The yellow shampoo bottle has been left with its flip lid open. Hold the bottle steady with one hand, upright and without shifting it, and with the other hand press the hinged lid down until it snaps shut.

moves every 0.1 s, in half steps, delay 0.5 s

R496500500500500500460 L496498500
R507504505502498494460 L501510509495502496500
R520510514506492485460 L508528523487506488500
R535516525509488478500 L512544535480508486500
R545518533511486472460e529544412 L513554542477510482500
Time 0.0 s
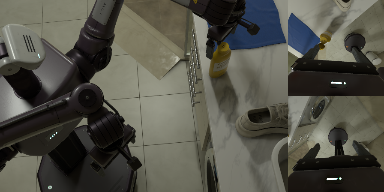C565 R466766326500600500436500423110e389706314 L544782423500600500435500424110e470715445

R549518533512486470460e550568402 L513558542476510480500
R549520528513486468460e561584408 L511558537474510479500
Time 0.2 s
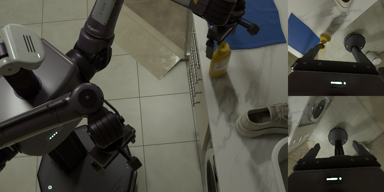C565 R466766326500600500436500423110e389706314 L544783423500600500435500424110e470715445

R549520528513486468460e556586425 L508558533474512479500
R548516530513486468460e545578442 L504558532474512479500
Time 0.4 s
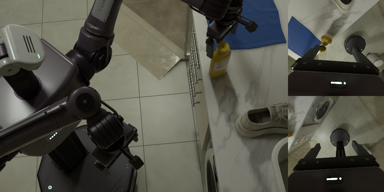C565 R469768328507600503439507421099e389708308 L545787426505600493433498426110e469718452

R548514532513484468466e530564458 L500556532474510479500
R545516533513484468500 L498556532474510479500
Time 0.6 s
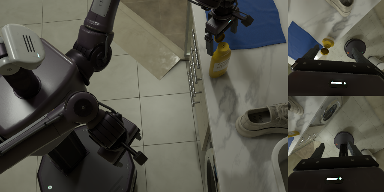C565 R475770333517598508445516418071e392712299 L547793432511598484430496428110e467725462

R545516533512484470500 L495556528474510479500
R548516532512486470500 L492556525476510480500
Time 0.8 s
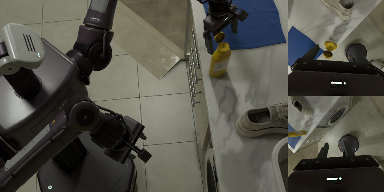C565 R481772336528595514452526416042e398721289 L549800436518595473427495432110e463734472

R548518532513486468500 L490556524476510480500
R546518531513484468500 L489556522474510479500
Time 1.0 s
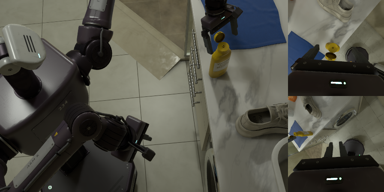C565 R486774339537590520460536416013e403730282 L550807439524590463423494436110e458741479

R546516531512484470500 L486556520474512479500
R545516533512484470500e514546486 L482554519474512479500
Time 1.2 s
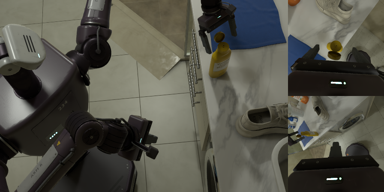C565 R492776343546584527470544415000e405736278 L550813442530583453420494440110e453748483

R545516533513484468500 L483548515477510482500
R543514532513486468500 L483540510482506486500
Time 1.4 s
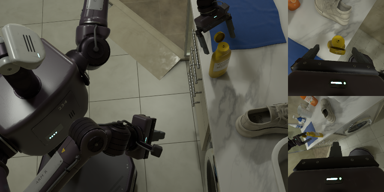C565 R497778347554578533480550416000e406741275 L549820445534576445418495443110e448753486

R539514526511488472500 L487526506488504491500
R530510523507488477500
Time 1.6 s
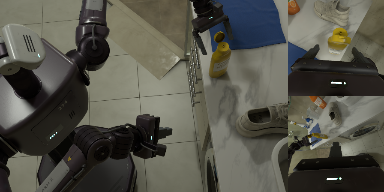C565 R503780350560569540491556418000e408747273 L548826447537567436415497448110e445759488

R516506513504492484500
R504502506
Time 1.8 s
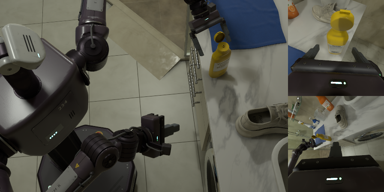C565 R508782354564560547502560420000e409752271 L546832449539558428412499452110e443764489

hold
hold
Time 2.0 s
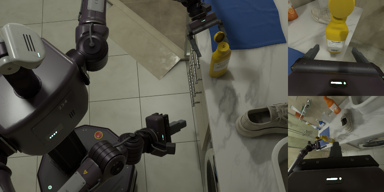C565 R513784358568550553513563424000e411758270 L545836450540551424411500454110e442768489

hold
hold
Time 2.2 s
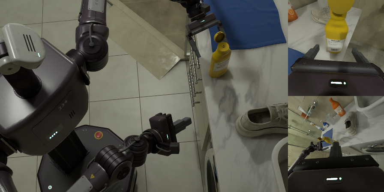C565 R517785360569544557521564426000e412763270 L545837450540550423411500454110e442770490

hold
R494498500 L496496500
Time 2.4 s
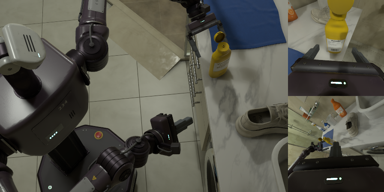C565 R517785360570543558522564426000e413764270 L545837450540550423411500454110e442770490

hold
hold
hold
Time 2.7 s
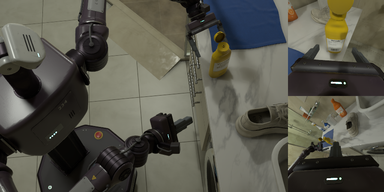C565 R517785360570543558522564426000e413764270 L545837450540550423411500454110e442770490

L500500496500500500496
L508512480500498500500
L517522462
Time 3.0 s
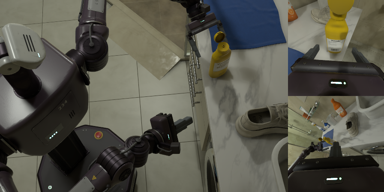C565 R517785360570543558522564426000e413764270 L545837450540550423411500454110e442769490

L521516452500498500500
L522504451
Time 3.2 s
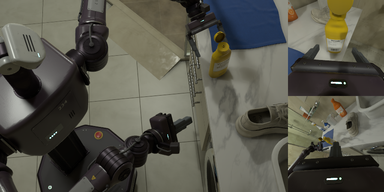C565 R517785360570543558522564426000e413764270 L545836450540550423411500454110e442769490

L518498455
L515498463
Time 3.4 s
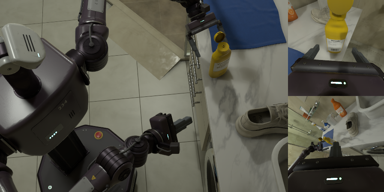C565 R517785360570543558522564426000e413764270 L545837450540550423411500454110e442770490

L508498480
hold
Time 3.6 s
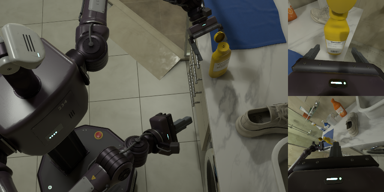C565 R517785360570543558522564426000e413764270 L547839446540550423412500453106e444772490

hold
L496496500498500499460
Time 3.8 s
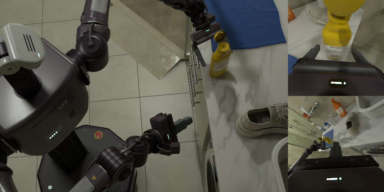C565 R517785360570543558522564426000e413764270 L550840440540550424412500453106e447773490

L496496500498500499460
L497498501500500500460
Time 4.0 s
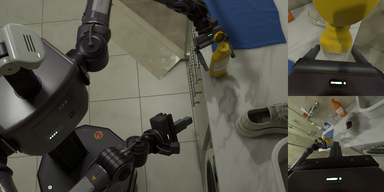C565 R517785360570543558522564426000e413764270 L552840436541550424412500453106e449774489

hold
L496498499501500498473
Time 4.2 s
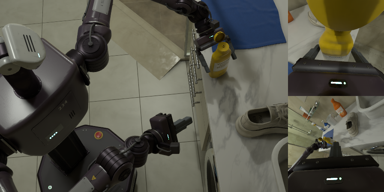C565 R517785360570543558522564426000e413764270 L553840435541550424412500453106e449774489

hold
R497498503501500498500 L496494499
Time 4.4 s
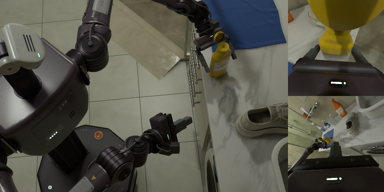C565 R517785360570543558522564426000e413764270 L552840435541550423412500453106e449774489

R497498523503500497500 L495476496
R500496548504500495500e528502522 L491458486500500500500
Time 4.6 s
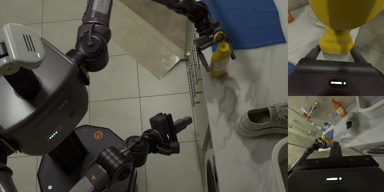C565 R517785360570543558522564426000e413764270 L552840436541550423412500453092e449774489

R504494571506500491500e536502529 L473462459
R504494586508500490500e546508540 L457476431
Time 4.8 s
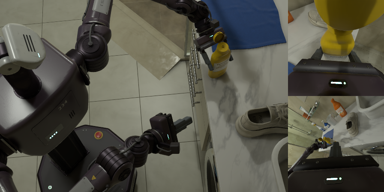C565 R517785360570543558522564426000e413764270 L553840436541550424412500453075e449774489

R503498590507500492500e549510545 L450486415
R506496588506500490500e549512550 L446494409498502499500
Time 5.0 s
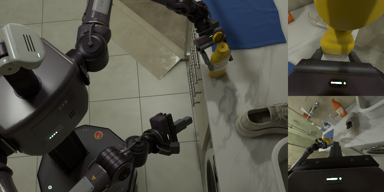C565 R517785361570542558522564426000e413764270 L552840435541550424412500453075e449774489

R506496587508500490500e546516551 L445498407
R504496586508500490500e543512554 L446500409500502500500
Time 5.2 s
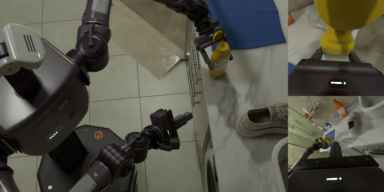C565 R517785366570540559523565427000e415765272 L552836434541550424412500453075e447773489

R504496586506500490500e540508557 L453498423
R504494586506500490500 L461496441
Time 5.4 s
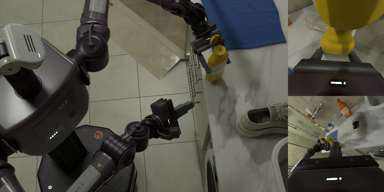C565 R518784375572536560526566429000e420766276 L548834427541550424412500453075e444773490

R503498585507500492500 L477496467
R503504579507500492500e530516559 L491498490500502500500
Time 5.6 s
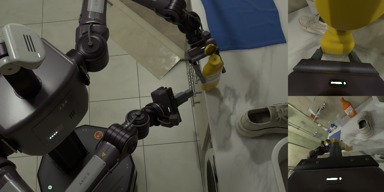C565 R519784385573532561528567431000e425767281 L542833417541550424412500453075e442774490

R502514559505500493500e522514548
R500524539504500495500e516518535
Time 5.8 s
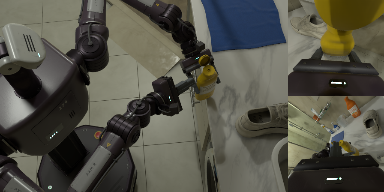C565 R520784395574528562530568433000e429768287 L537834407540550423412500453075e441775490

R498516516e508512518
R495504502
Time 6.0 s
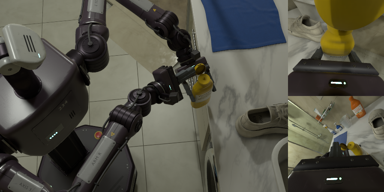C565 R521783404575524562533568435000e434769293 L533834400540550423411500454075e441775490

hold
hold
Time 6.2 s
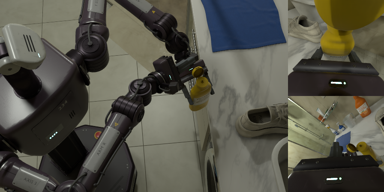C565 R522784413575520563534569437000e437771300 L532834398540550423411500454075e442775490

hold
hold
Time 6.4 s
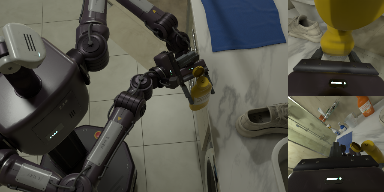C565 R522787418576518563536570438000e438773303 L532834399539550423411500454075e442775490

hold
L496496500
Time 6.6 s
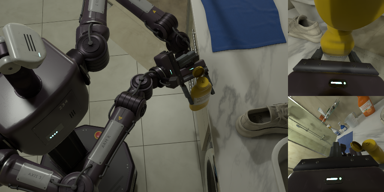C565 R522788419576517563536570438000e439773304 L532834398539550423411500454075e442775490

hold
hold
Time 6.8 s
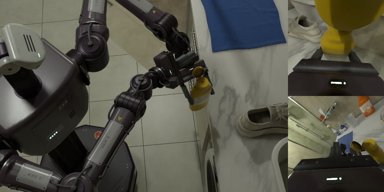C565 R522787418576517563536570438000e439773304 L532834398539550423411500454075e442775490

hold
R494516500
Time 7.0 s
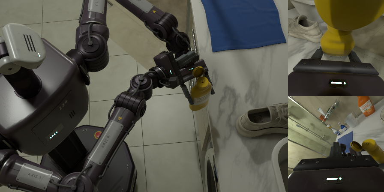C565 R522788419576517563536570438000e439773304 L532834398539550423411500454075e442775490

R492534499
R492540499
R495534496e499512502
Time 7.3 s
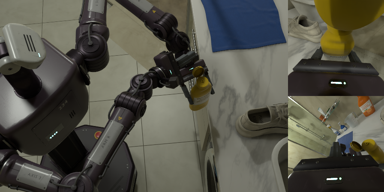C565 R522788419576517563536570438000e439773304 L532834398539550423411500454075e442775490

R511512468e497498486
R526494439e490496470
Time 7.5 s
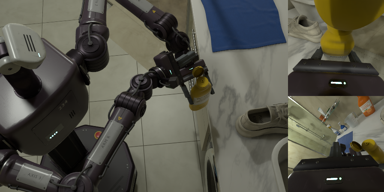C565 R522788419576517563536570438000e439773304 L532834398539550423411500454075e442775490

R528492436e490496472
R523504447
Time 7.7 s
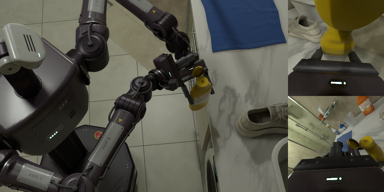C565 R522793418576518563536570438000e439775303 L532834398539550423411500454075e442775490

R517516462
R510522474
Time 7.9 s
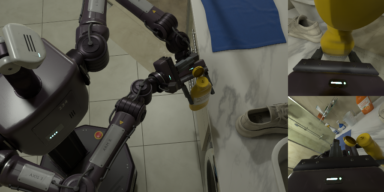C565 R522796418575518563536570438000e439776303 L532834398539550423411500454075e442775490

R505522483
R503524486
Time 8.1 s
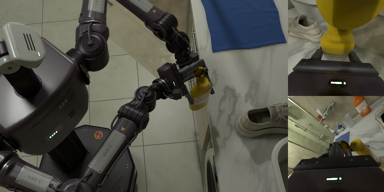C565 R526795410576517563536570438000e437776299 L532834398539551423411499454075e442775490

R501516492
R497502497
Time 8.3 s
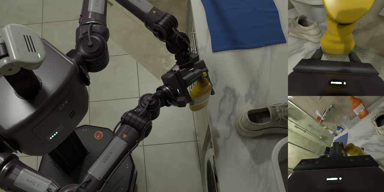C565 R529796405576517563536570438000e436776296 L532834398539550423411500454075e442775490

R490478494e500480496
R482452486
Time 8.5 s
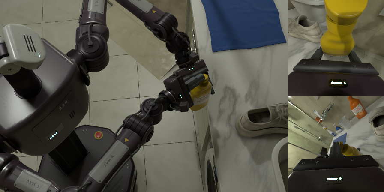C565 R530798403575517563536570438000e435777295 L532834398539550423411500454075e441775490

R467440474
R457450463
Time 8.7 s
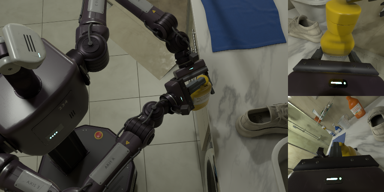C565 R531801401575517563536570438000e435779295 L532834399539550423411500454075e441775490

R468468472
hold
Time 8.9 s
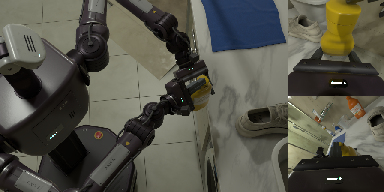C565 R531801401575517563536570438000e435779294 L532834398539551423411500454075e442775490

hold
hold
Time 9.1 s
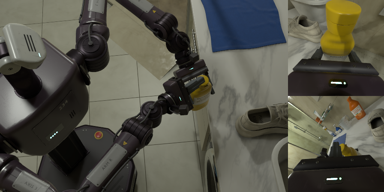C565 R528795399576517563536570438000e434776293 L532834399539550423411500454075e441775490

hold
hold
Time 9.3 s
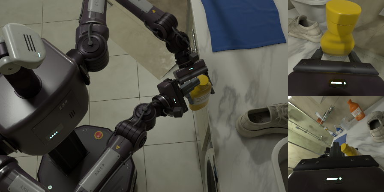C565 R524790395576517563536570438000e430774287 L532834398539550423411500454075e441775490

R493496497
hold
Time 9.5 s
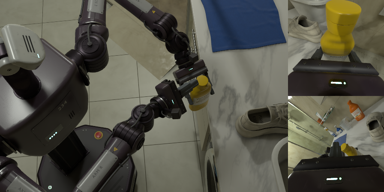C565 R524789394576517563536570438000e430773286 L532834398539550423411500454075e442775490

R496498499 L497498501
hold
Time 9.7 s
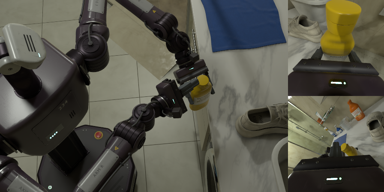C565 R524790395575518563536570438000e430773286 L532834399539550423411500454075e442775490

hold
hold
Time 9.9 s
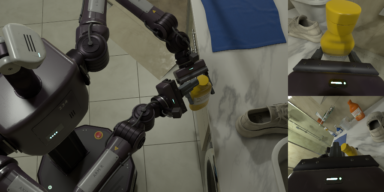C565 R524790395576517563536570438000e430773286 L532834398539550423411500454075e442775490

R469486475500500500540e483486478 L508496523
R446476452500500500540e459478451 L523494550
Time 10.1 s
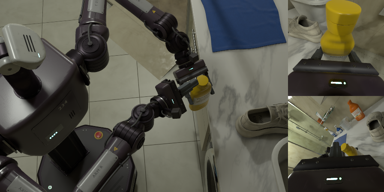C565 R523789395576517563536570438000e430773286 L532834398539550423411500454075e442775490

R444476452501500498540 L536492572
R458484466501500498540 L544494584500498500500
R479492483500500500540 L550496589
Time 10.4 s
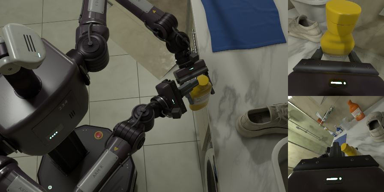C565 R524789395576517563536570438000e430773286 L532834399539550423411500454075e442775490

R493498497499500502540 L550498589500498500500
R497498501500500500540 L547498588
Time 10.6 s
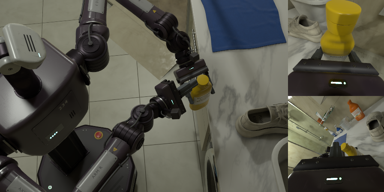C565 R522789393575518563536570438000e428772284 L533834400539550423411500454075e441775490

R496498500500500500540 L540504578501498498500
R494498498500500500540 L526520553
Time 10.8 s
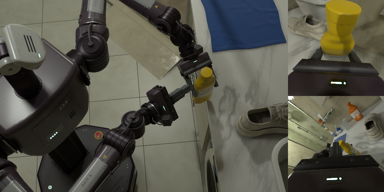C565 R515786387576517563536570438000e423770278 L537834408539550423411500454075e441774490

R494496498501500498540 L511534526
R494498498500500500528 L503526508
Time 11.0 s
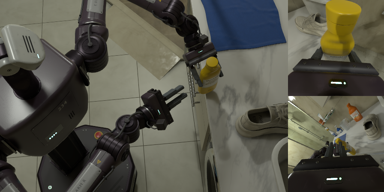C565 R513785384576517563536570438025e420770275 L542833418540550423411500454075e442773490

L497514501500498500523
L496504500
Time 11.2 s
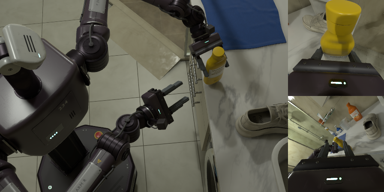C565 R513785385576517563536570438054e420770275 L548834428540550423411499454075e445772490

L496500500500500500500
hold
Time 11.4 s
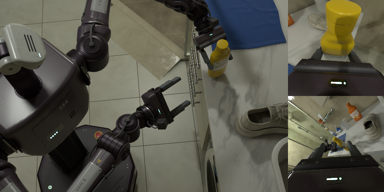C565 R513785385576518563535570438082e420770275 L552836435540550424412500453075e448772489

hold
hold
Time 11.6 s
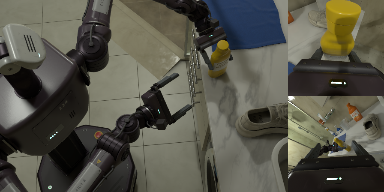C565 R513785385576517563535570438110e420770275 L553840436541550424412500453075e449773489

L493498506500500500512
L478492532
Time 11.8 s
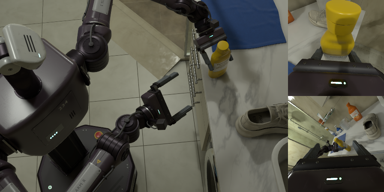C565 R513785385576518563535570438110e420770275 L553840436541550424412500452075e449774489

L462482562
L454470578
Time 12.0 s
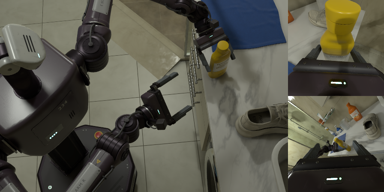C565 R513785385576518563535570438110e420770275 L552840436541550424412500453098e449774489

L455462579
L463460565
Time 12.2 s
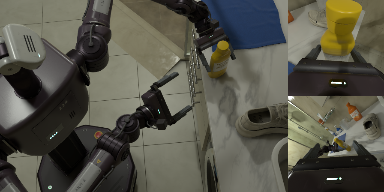C565 R513785385576518563535570438110e420770275 L553840436541550424412500453098e449774489

L474464543
L487478521
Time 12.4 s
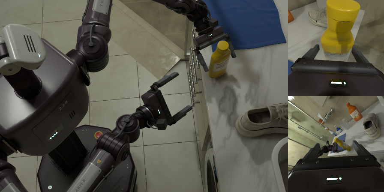C565 R513785385576518563535570438110e420770275 L551840439541550424412500453110e447773489

L495492507
hold
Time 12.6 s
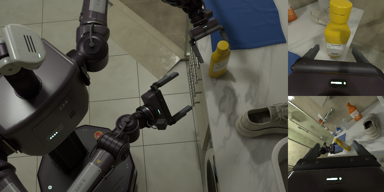C565 R513785385576518563535570438110e420770275 L546837447541550424412500453110e442770490

hold
hold
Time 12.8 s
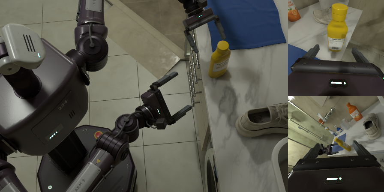C565 R513785385576518563536570438110e420770275 L542833455541550424412500452110e438767489

hold
R497498501
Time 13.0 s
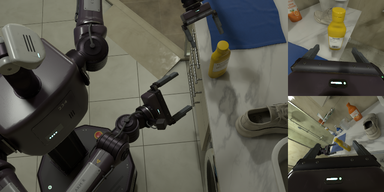C565 R513785385576518563535570438110e420770275 L540830458541550424412500453110e437765489

L496496499
hold
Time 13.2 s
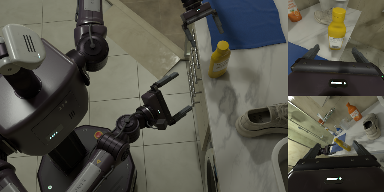C565 R513785385576518563535570438110e420770275 L541830458541550424412500453110e437765489

L496498499
hold
hold
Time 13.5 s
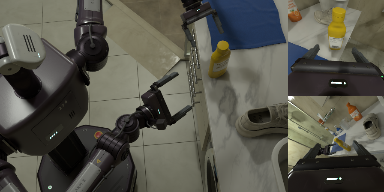C565 R513785385576518563535570438110e420770275 L541830458541550424412500453110e437765489

hold
hold
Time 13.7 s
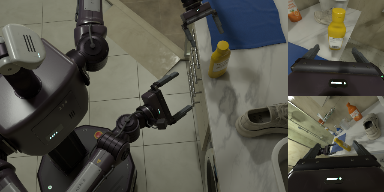C565 R513785385576518563535570438110e420770276 L540830458541550424412500453110e437765489

hold
hold
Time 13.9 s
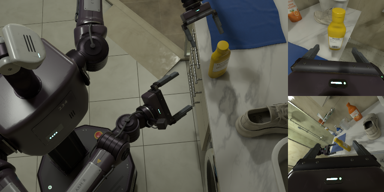C565 R513785385576518563535570438110e420770276 L540830457541550424412500453110e437765489

hold
hold
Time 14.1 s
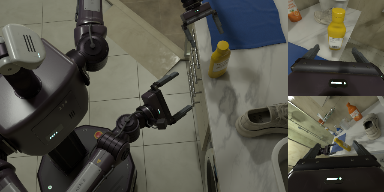C565 R513785385576518563535570438110e420770276 L540830457541550424412500453110e437765489

hold
hold
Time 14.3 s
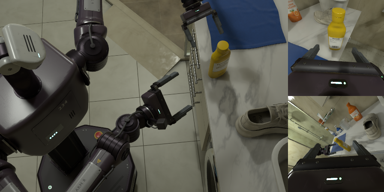C565 R513785385576518563535570438110e420770276 L540830457541550424412500453110e437765489

done
